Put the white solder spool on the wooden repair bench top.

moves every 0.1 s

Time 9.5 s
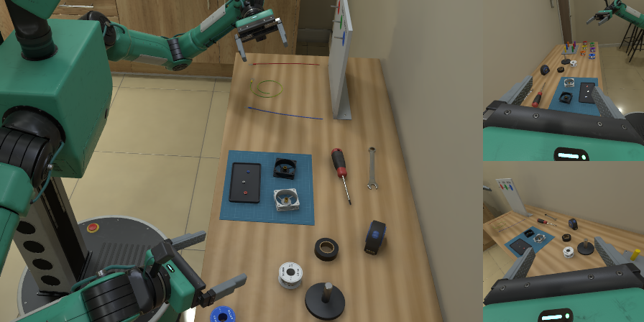C544 R491679377575530559563498422110e368706338 L515677543519523405406532489110e440726622

R499499501 L499499501
R501501502500501501500
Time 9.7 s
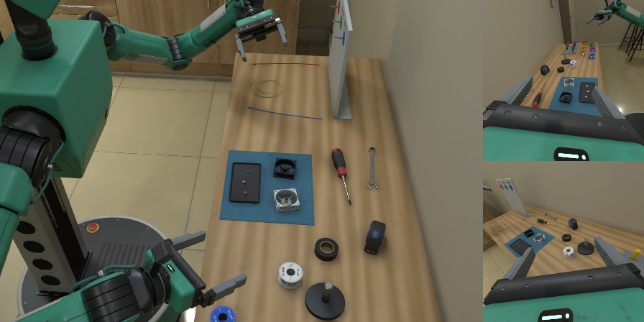C544 R491679377575530559563498422110e368706338 L515677544519523405406532489110e440725622

R504504505499503503500
R509508510498506506500
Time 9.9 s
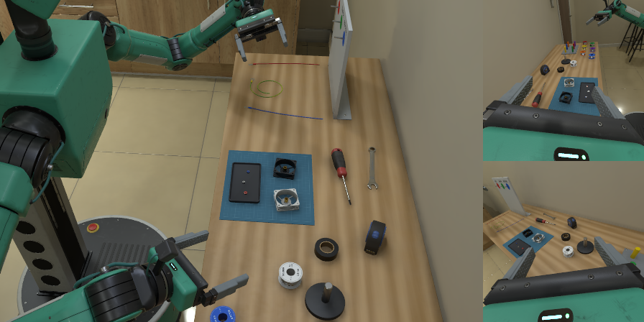C544 R492680377575532558561499421110e368704337 L515677544519523405406532489110e440725622

R514513515497509510500
R518516518497511513500
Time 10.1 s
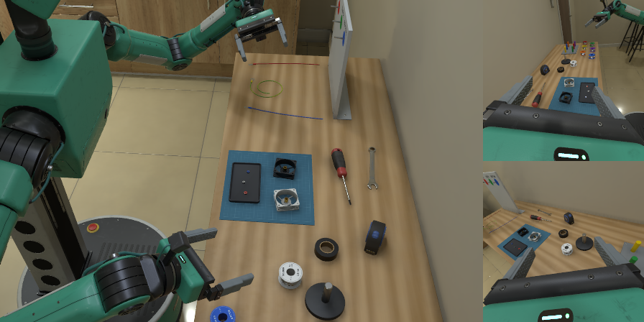C544 R496684381576540551555502416110e369698335 L515677544519523405406532489110e440725622

R519517520497512514500
R519518520497512514500
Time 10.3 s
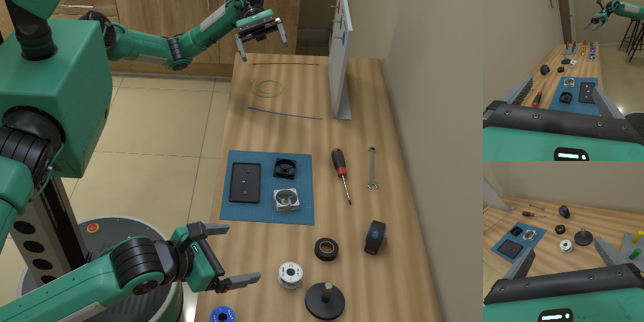C544 R501687385576549543547506412110e373687332 L515677544519523405406532489110e440725622

R519518520496512513500
R519519519496512514500
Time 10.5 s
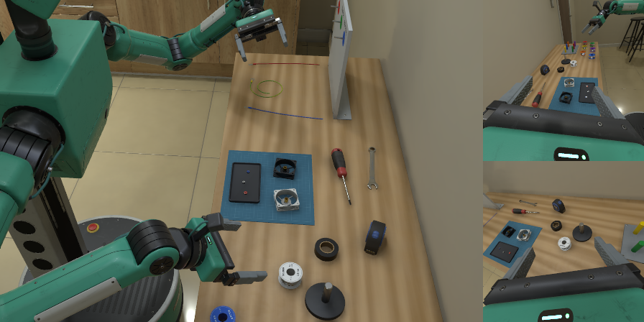C544 R505692389574557535538507408110e379673330 L515677543519523405406532489110e440725622

R518519519496512514475
R518519518497513514500e550427514
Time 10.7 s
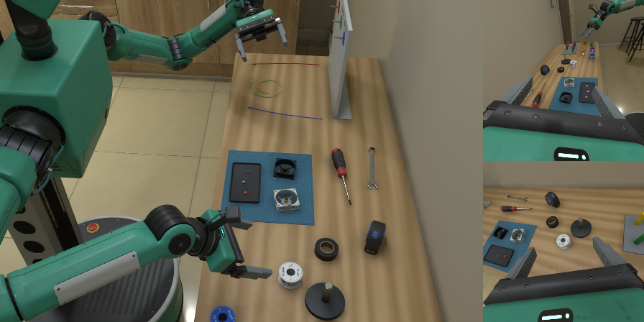C544 R509696393570566528530508405094e387656331 L515677544519523405406532489110e440725622

R518520518497513514500e554438520
R517521518497513514500
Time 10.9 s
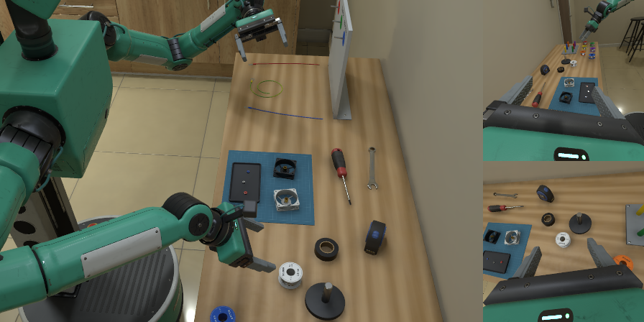C544 R513700397565573520520509402085e398643335 L515677544519523405406532489110e440725622

R516522517496512514500 L499499500
R515523516496512514500
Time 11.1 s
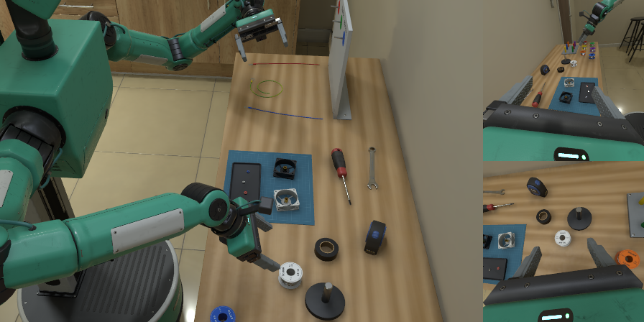C544 R516704400561578514513508401085e409634341 L515677544519523405406531489110e440725622

R515524515496512514500
R513526513497512513500
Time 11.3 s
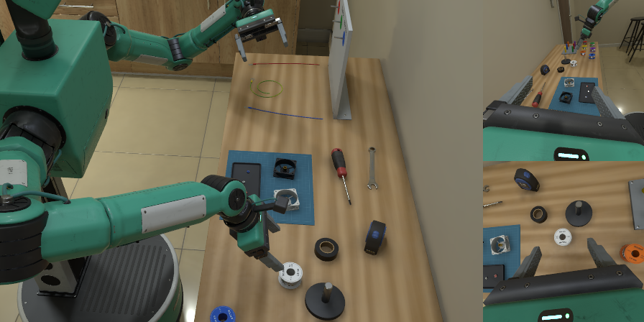C544 R519709403553585507503506400085e421627348 L515677544519523405406532489110e440725622

R512526512497512513500
R509525508497511512500
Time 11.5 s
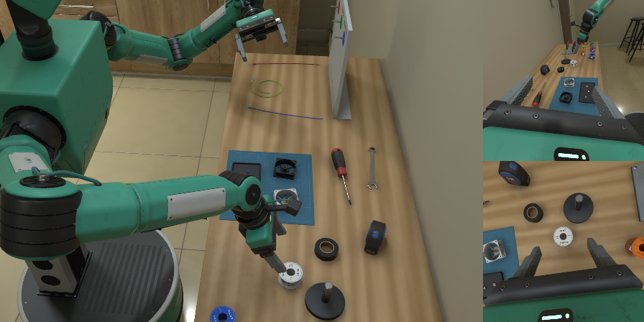C544 R523717406543590499492503400085e430625354 L515677544519523405406532489110e440725622

R506522505497509510500
R503518502498506507500
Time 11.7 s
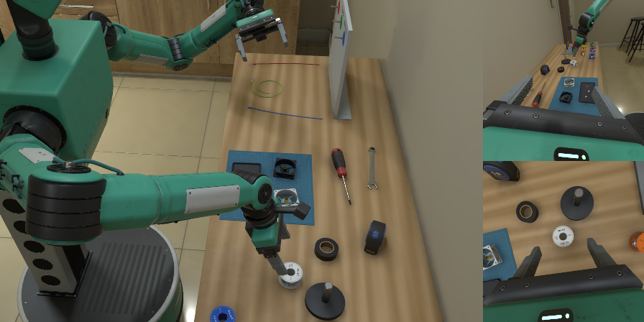C544 R524721407537593495486500401085e437624360 L515677544519523405406531489110e440725622

R502513501
R501508499500501501500
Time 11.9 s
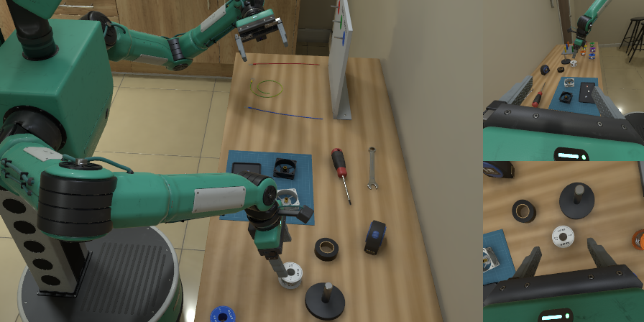C544 R525724407535594494484500401085e440625362 L515677544519523405406531489110e440725622

hold
hold
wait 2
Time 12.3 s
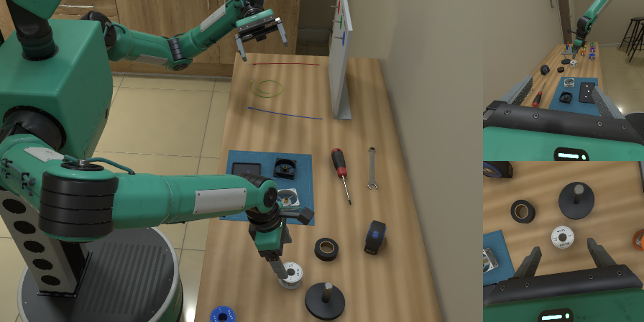C544 R525724407535594494484500401085e441625362 L515677544519523405406532489110e440725622

hold
R498498500
hold
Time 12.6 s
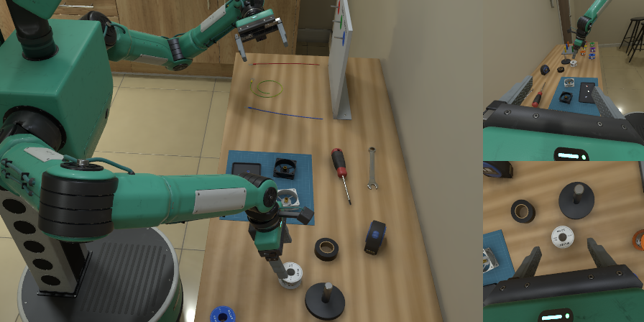C544 R525724407535594494484500401085e441625362 L515677544519523405406532489110e440725622

hold
hold
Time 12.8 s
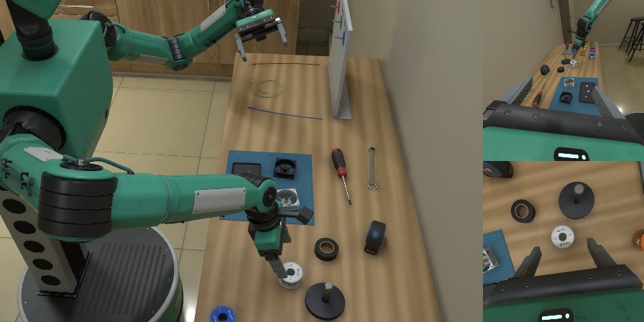C544 R524724407535594494484500401085e441625362 L515677544519523405406532489110e440725622

R504506500
R509513500
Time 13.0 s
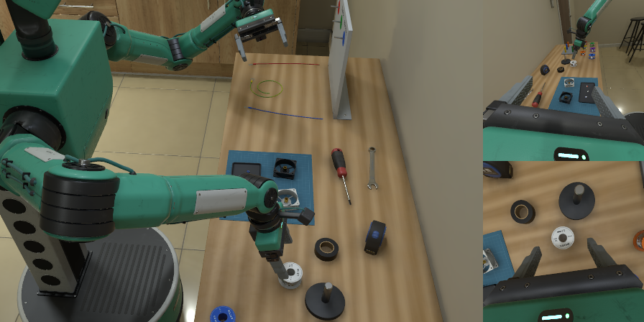C544 R526726407535594494484500401085e441625362 L515677544519523405406532489110e440725622

R511523500500499500500e517516505
R510528500
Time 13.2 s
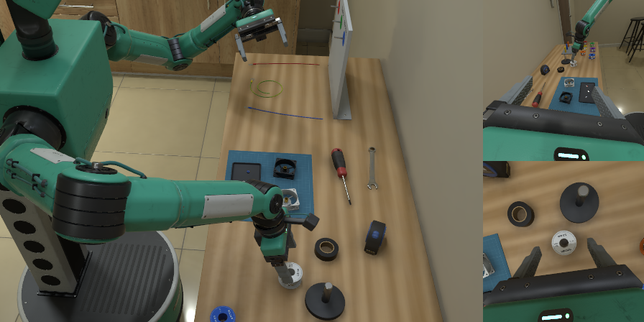C544 R528729407535594494485500401085e445628363 L515677544519523405406532489110e440725622

R507529499
R504523499500500499500
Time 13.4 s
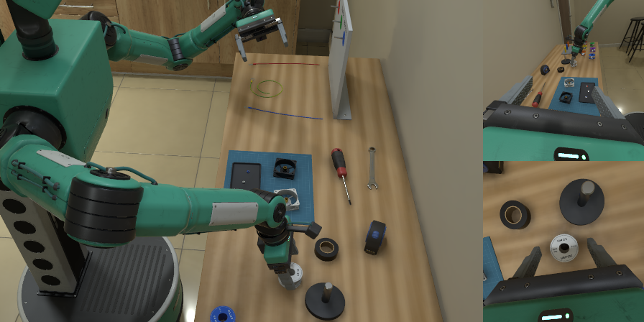C544 R530736407535594495485500401085e448631365 L515677544519523405406531489110e440725622

R502516499 L498499500
R501509500
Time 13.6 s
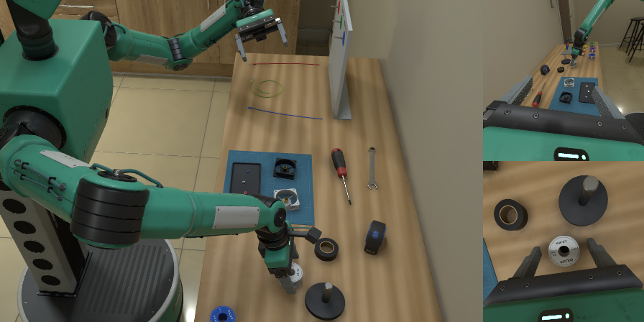C544 R530740407535593495485500401085e450633365 L515677544519523405406532489110e440725622

hold
hold
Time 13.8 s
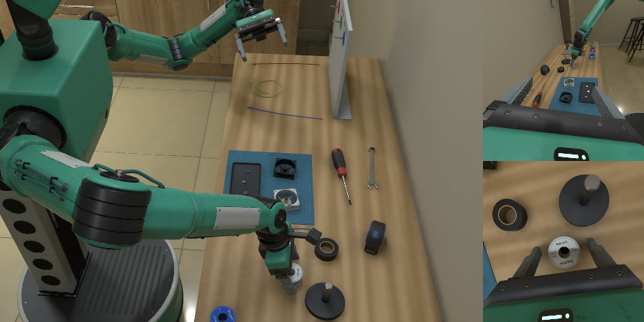C544 R531741407535593495485500401085e450634366 L515677544519523405406532489110e440725622

hold
R499500500500500500460
hold
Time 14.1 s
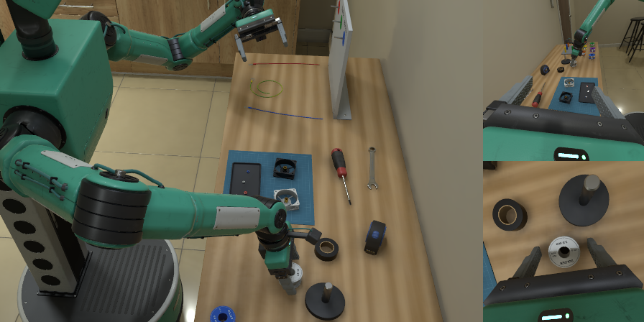C544 R531741407535593495485500401085e450634366 L515677544519523405406532489110e440725622

hold
hold
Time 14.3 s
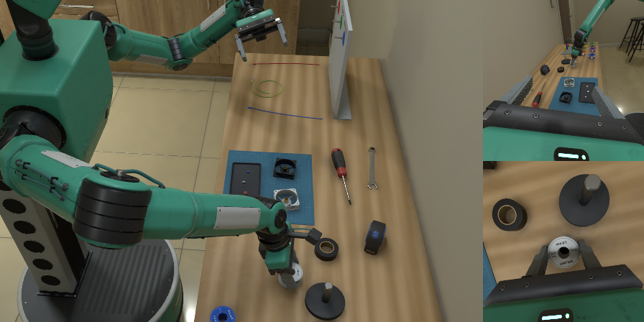C544 R531741407535593494485500401054e450634366 L515677544519523405406531489110e440725622

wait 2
R498497499
R498493499
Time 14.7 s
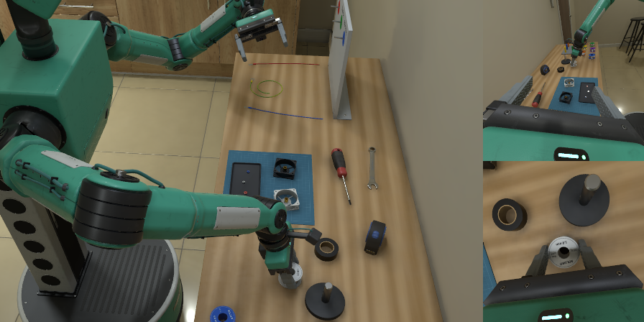C544 R530741407535594495485500401054e450634366 L515677544519523405406531489110e440725622

R499486500
R498478501
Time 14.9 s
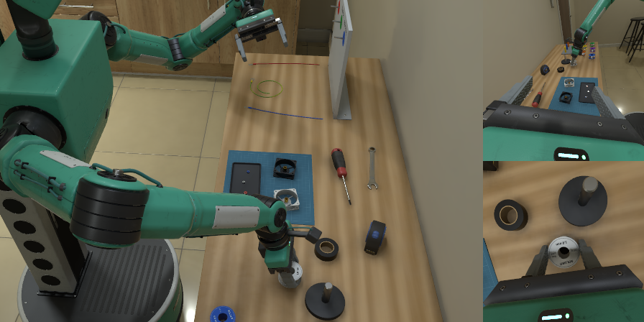C544 R530739407535594495485500401054e449632365 L515677544519523405406531489110e440725622

R494474504
R487474509
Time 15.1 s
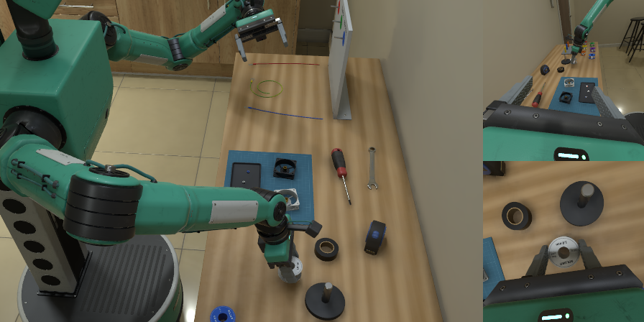C544 R530733407535593495485500401054e447630365 L515677544519523405406532489110e440725622

R484480511
R486489509
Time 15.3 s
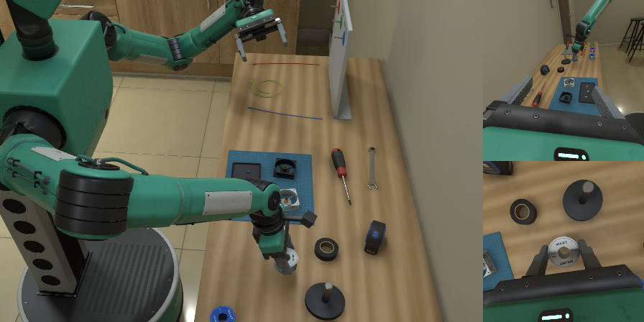C544 R526729410535593495485500401054e445627365 L515677544519523405406532489110e440725622

R491496505
R495499502
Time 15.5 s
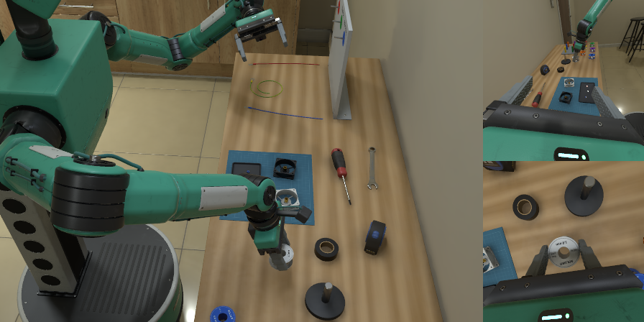C544 R524728411535593494485500401054e444626365 L515677544519523405406532489110e440725622

hold
hold
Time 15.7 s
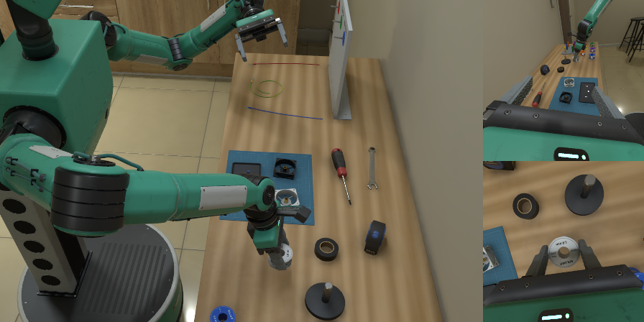C544 R524728411535594494485500401054e444625365 L515677544519523405406531489110e440725622

R493499504500499500500e500503498
R487499509500498500500
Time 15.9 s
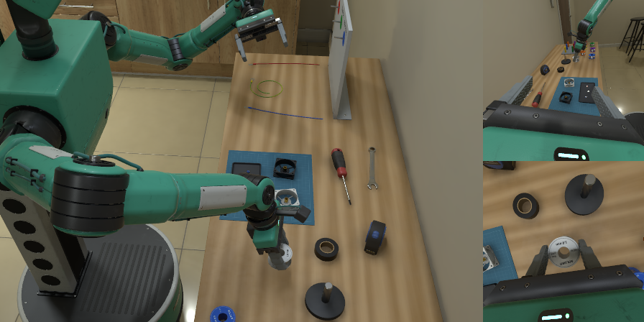C544 R523728412535594495485500401054e444626364 L515677544519523405406531489110e440725622

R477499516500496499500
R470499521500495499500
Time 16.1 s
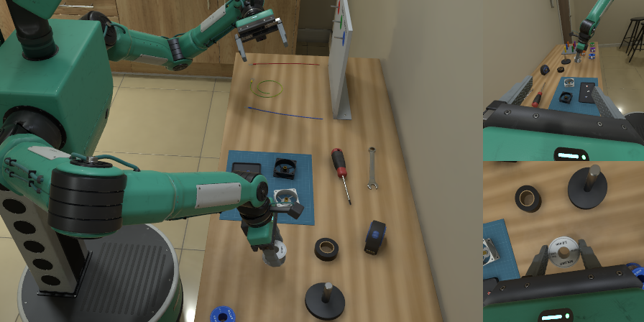C544 R521728413535594495487500401054e443625364 L515677544519523405406532489110e440725622

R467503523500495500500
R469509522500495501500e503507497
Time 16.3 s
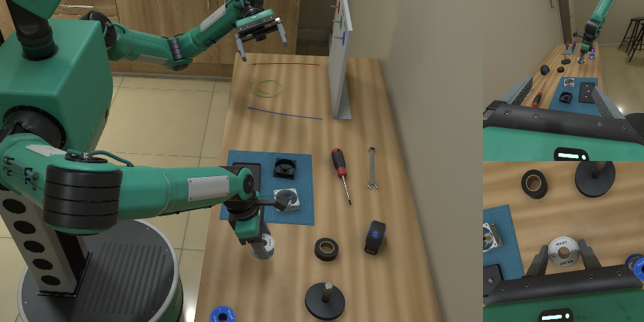C544 R512729419536593497491500400054e442623364 L515677544519523405406532489110e440725622

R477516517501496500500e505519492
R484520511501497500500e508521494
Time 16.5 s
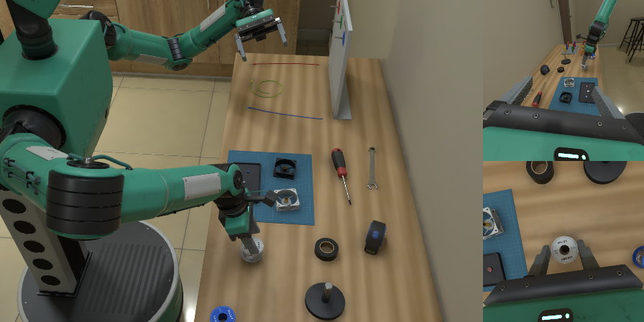C544 R507732424536593498495500400045e443627363 L515677544519523405406532489110e440725622

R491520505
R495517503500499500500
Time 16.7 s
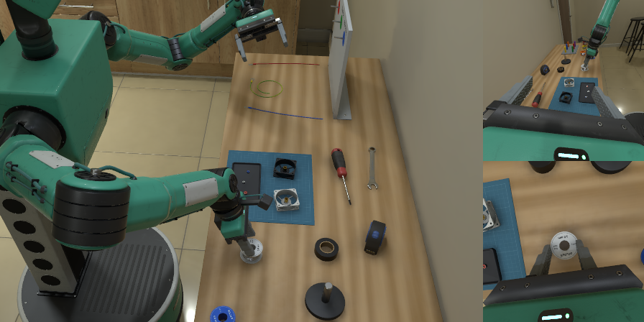C544 R505736425536593499496500400045e445630362 L515677544519523405406531489110e440725622

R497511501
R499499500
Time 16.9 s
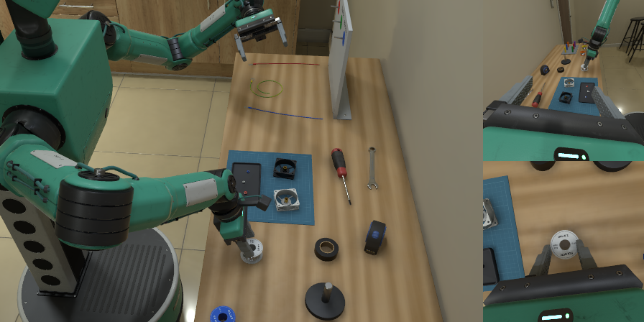C544 R505737425537593498496499400046e446630363 L514677544519523405406532489110e440725622

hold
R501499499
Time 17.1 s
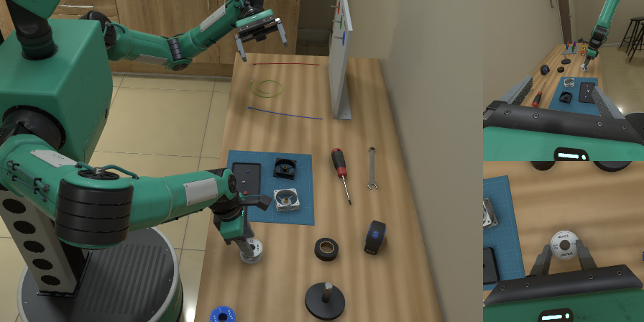C544 R505737425536593498496499400045e445630363 L515677544519523405406531489110e440726622

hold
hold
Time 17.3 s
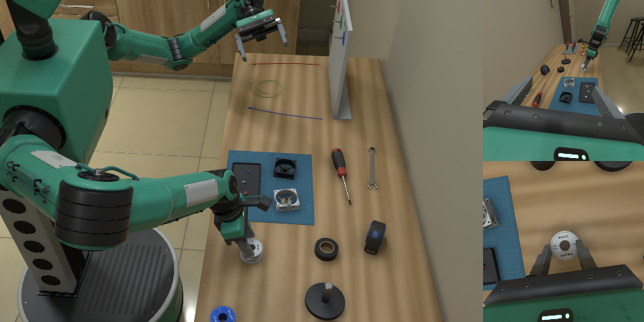C544 R505737425536593499496500400045e445630362 L515677544519523405406531489110e440725622

R499499499500500500540
hold
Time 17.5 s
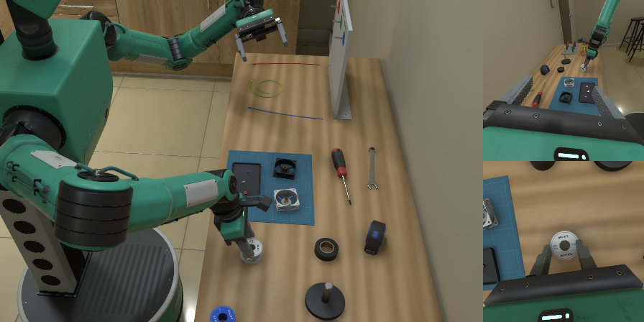C544 R505737425536593499496500400045e445630362 L515677544519523405406532489110e440725622

R499499500
hold
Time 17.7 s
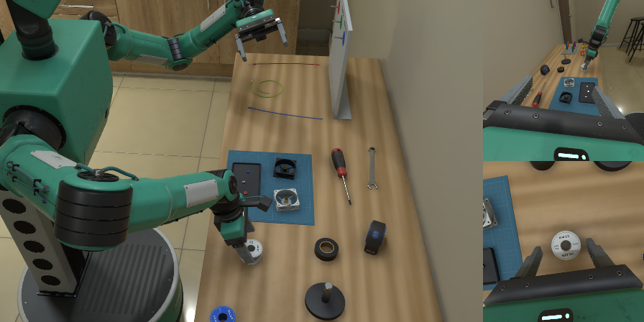C544 R505737425535593499496500400085e445630362 L515677544519523405406532489110e440725622

hold
hold
R500501499
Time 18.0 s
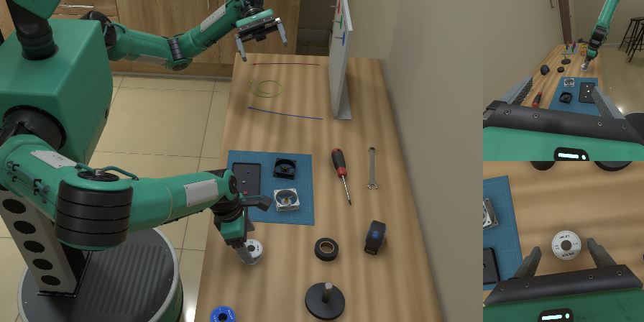C544 R505737425535593499496500400085e445630362 L515677544519523405406532489110e440725622

R501504499
R502508499500501501500
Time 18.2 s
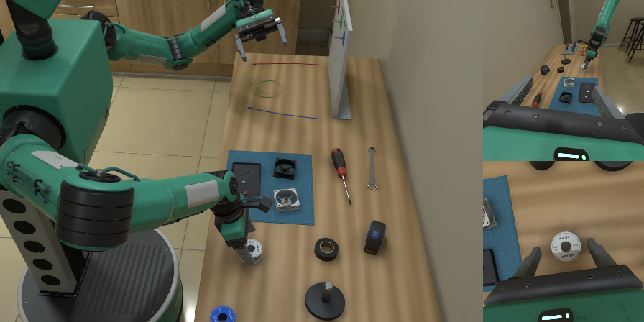C544 R506738425535594499496500400085e446631362 L515677544519523405406532489110e440725622

R503511499500501502500
R503510498500500502500
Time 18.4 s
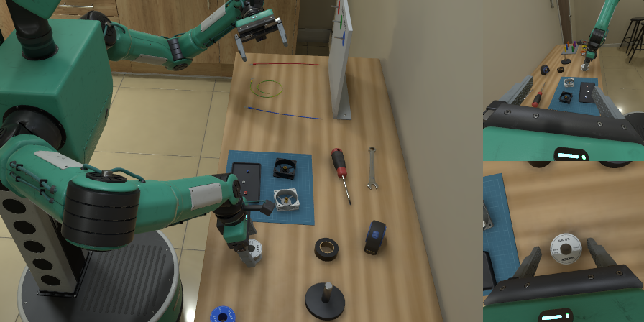C544 R507741425534594498496500400085e447632363 L515677544519523405406532489110e440725622

R502507498500500501500
R500504499
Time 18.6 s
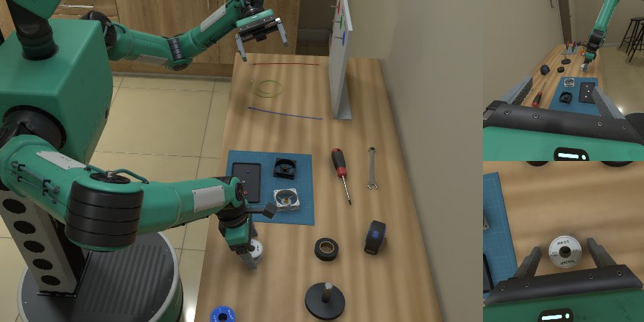C544 R507742424533594498496500400085e448633364 L515677544519523405406531489110e440725622

hold
hold
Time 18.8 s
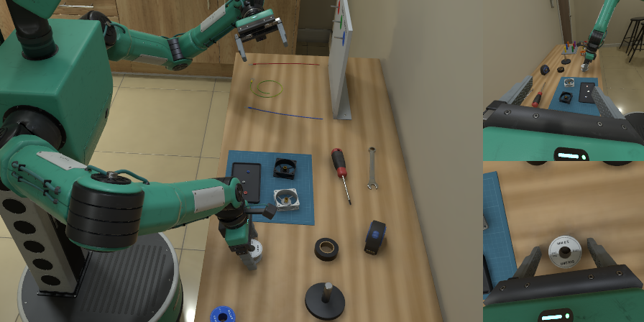C544 R507742424533594498495500400085e448633364 L515677544519523405406532489110e440725622

R500499500500500500460
hold
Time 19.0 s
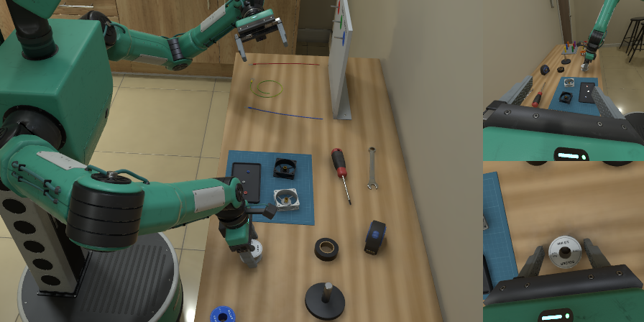C544 R507742424533594498496500400062e448633364 L515677544519523405406532489110e440725622

hold
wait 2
R498497500
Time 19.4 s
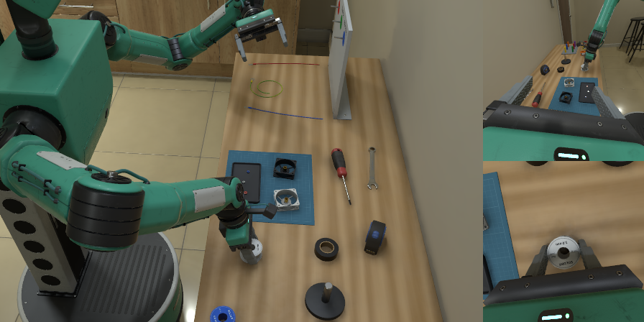C544 R507742424533594498496500400054e448633364 L515677544519523405406532489110e440725622

R498494500
R497489500
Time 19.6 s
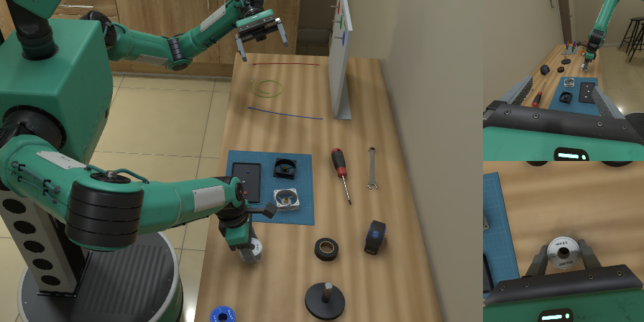C544 R507742424533594498495500400054e448632364 L515677544519523405406531489110e440725622

R496484501
R496483501
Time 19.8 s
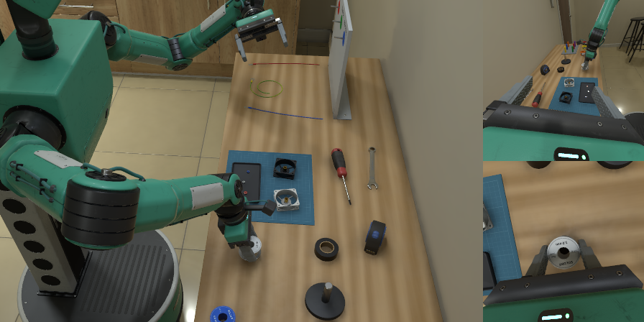C544 R507739424533594498495500400054e447631363 L515677544519523405406531489110e440725622

R497486500
R498491500
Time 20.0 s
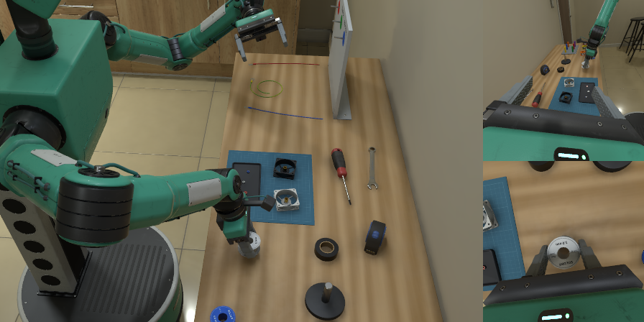C544 R506736425533594498495500400054e445629363 L515677544519523405406532489110e440725622

hold
hold
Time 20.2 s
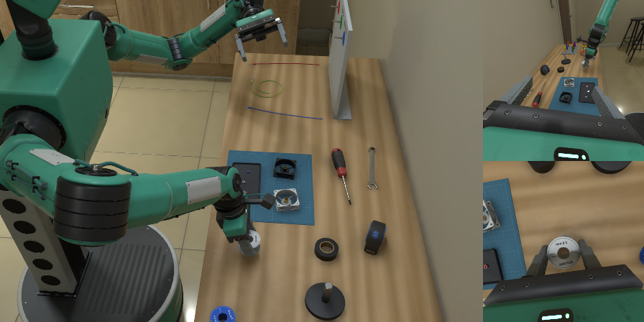C544 R506735425533594498495500400054e445629363 L515677544519523405406532489110e440725622

hold
R498505500501500501500
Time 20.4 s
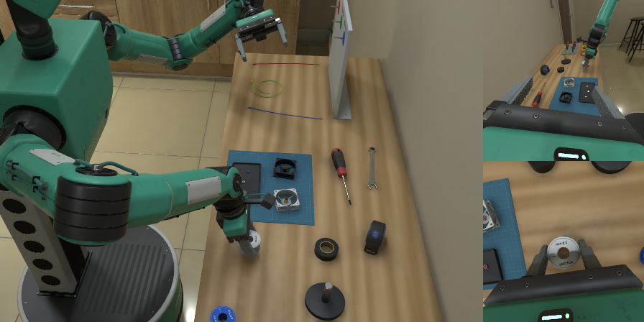C544 R506735425533594498495500400054e445629363 L515677544519523405406531489110e440725622

R497511500
R496514500
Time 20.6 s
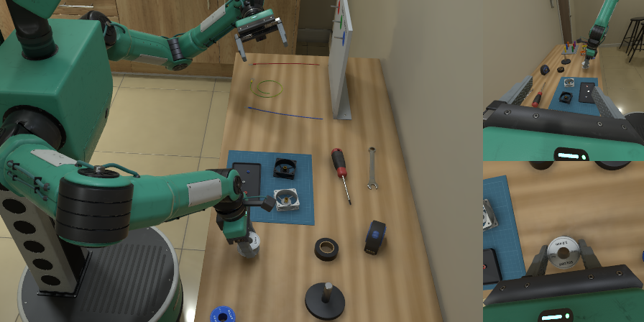C544 R506737425532595499495500400054e446630363 L515677544519523405406532489110e440725622

R496513500500499500500
R497510501
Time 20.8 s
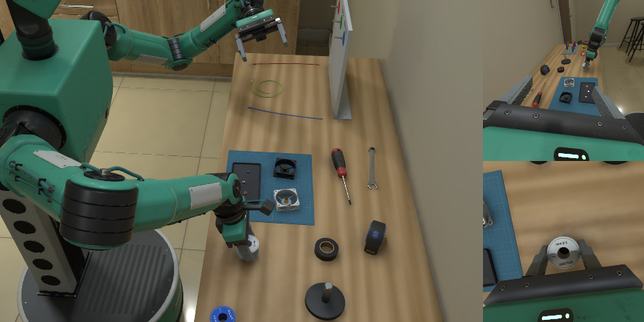C544 R505740425532595499496500400054e447631363 L515677544519523405406531489110e440725622

R498506501
R499503500
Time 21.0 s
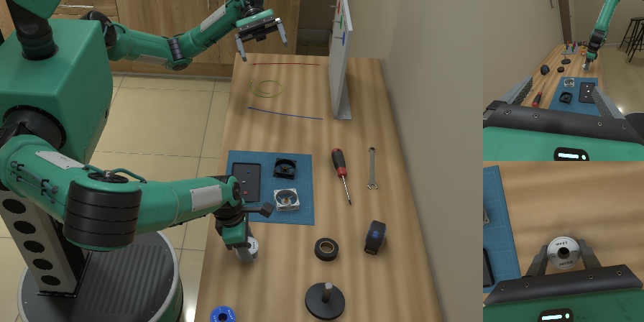C544 R505742425532595499496500400054e448632364 L515677544519523405406532489110e440725622

R498502500
hold
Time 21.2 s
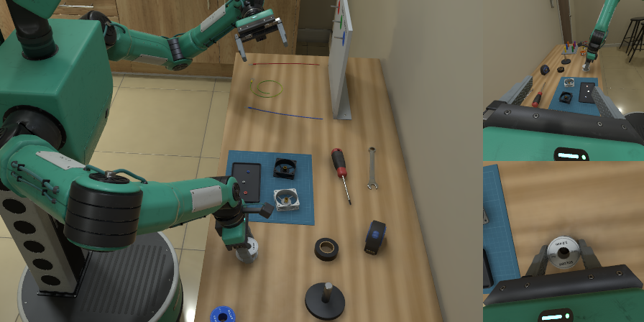C544 R505742425532595499496500400054e448633364 L515677544519523405406532489110e440725622

hold
hold
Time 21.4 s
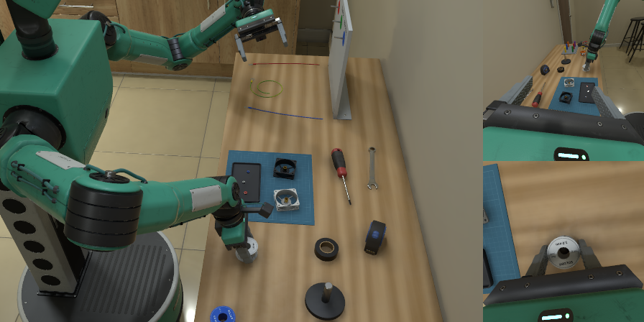C544 R505742425532595499496500400054e448632364 L515677544519523405406532489110e440725622

R499501499500500500526
hold
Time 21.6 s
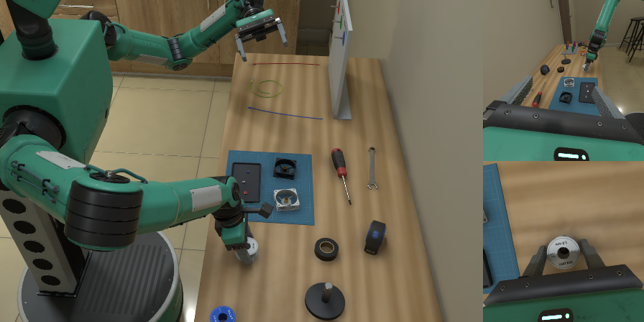C544 R505743425532595499496500400073e448633364 L515677544519523405406532489110e440725622

hold
hold
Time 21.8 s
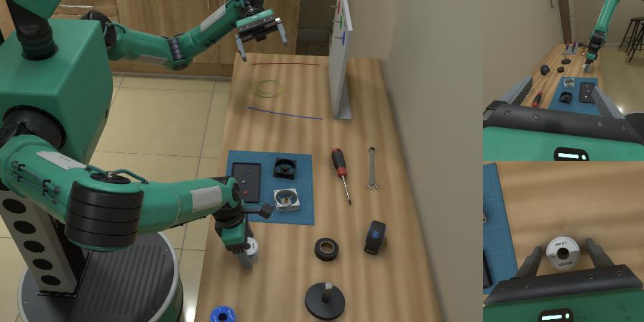C544 R505743425532595499496500400080e448633364 L515677544519523405406531489110e440725622

R499497500
R498492500
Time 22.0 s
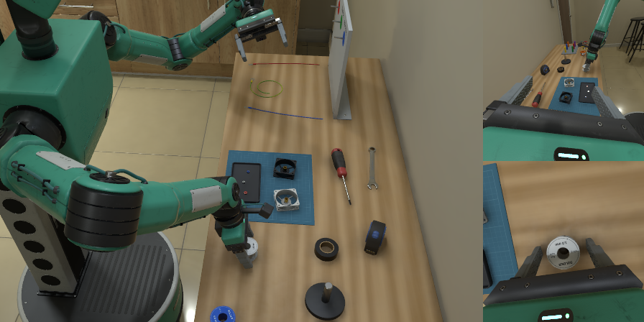C544 R505742425532595499496500400080e448633364 L515677544519523405406531489110e440725622

R497483500
R494470500
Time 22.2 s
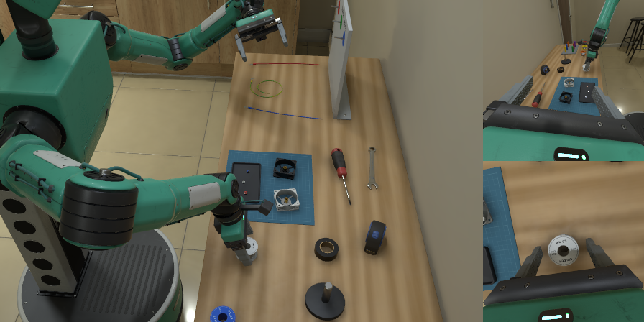C544 R504738425532595499496500400080e446631363 L515677544519523405406531489110e440725622

R491458500
R489453500e475480491
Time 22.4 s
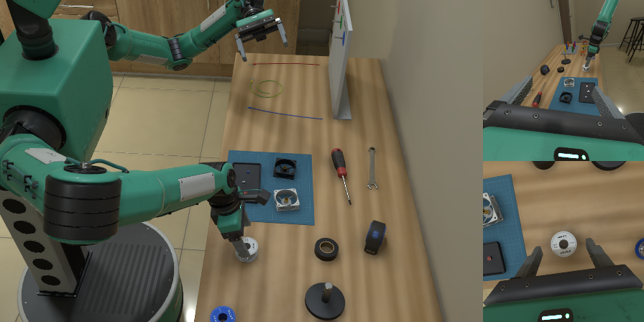C544 R502729425532595499496500400080e442626362 L515677544519523405406532489110e440725622

R490455500
R492465500
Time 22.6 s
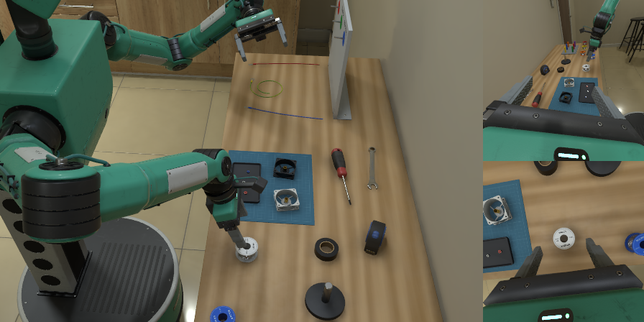C544 R500720425532595499496500400080e436623360 L515677544519523405406532489110e440725622

R495476500
R497489500
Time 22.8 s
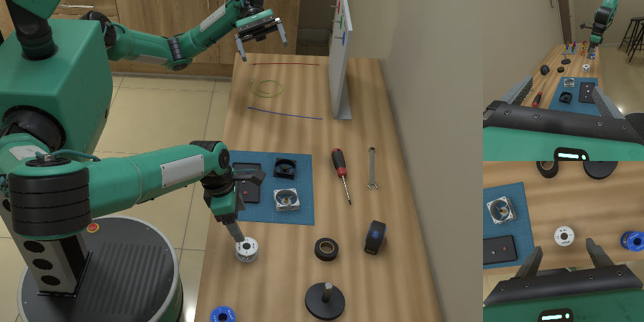C544 R500716425532595499496500400080e434620359 L515677544519523405406532489110e440725622

hold
hold
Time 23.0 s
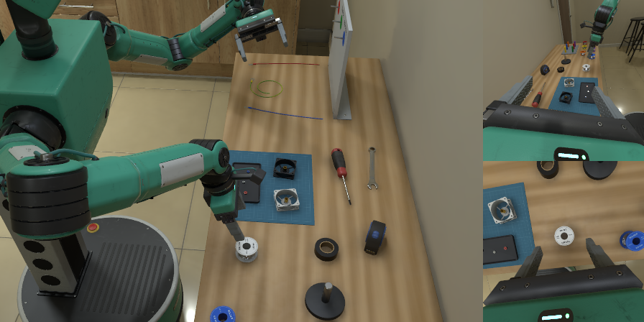C544 R500716425532595499496500400080e433620359 L515677544519523405406531489110e440725622

hold
hold
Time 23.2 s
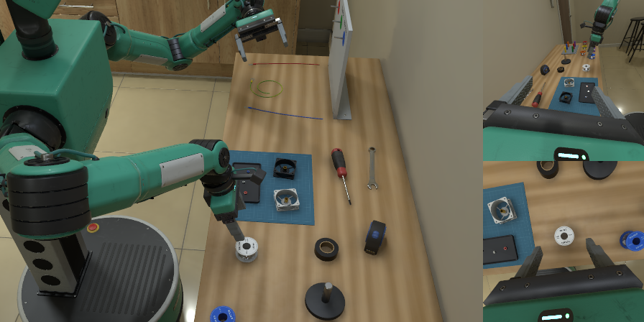C544 R500716425532595499496500400080e433620359 L515677544519523405406532489110e440725622

hold
hold
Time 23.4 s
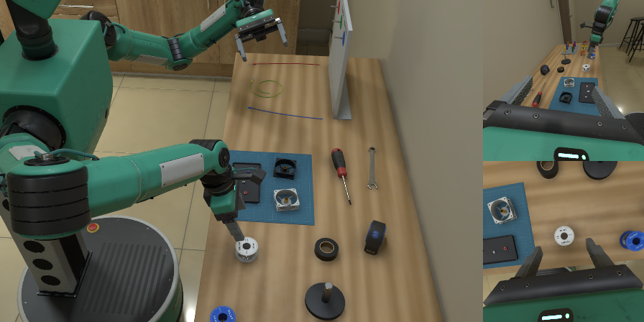C544 R500716425532595499496500400080e433620359 L515677544519523405406532489110e440725622

R499499499
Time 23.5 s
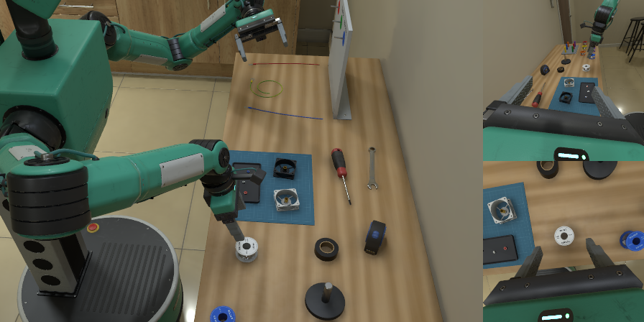C544 R500716425532595499496500400080e433620359 L515677544519523405406532489110e440725622

hold
hold
R499499500
done
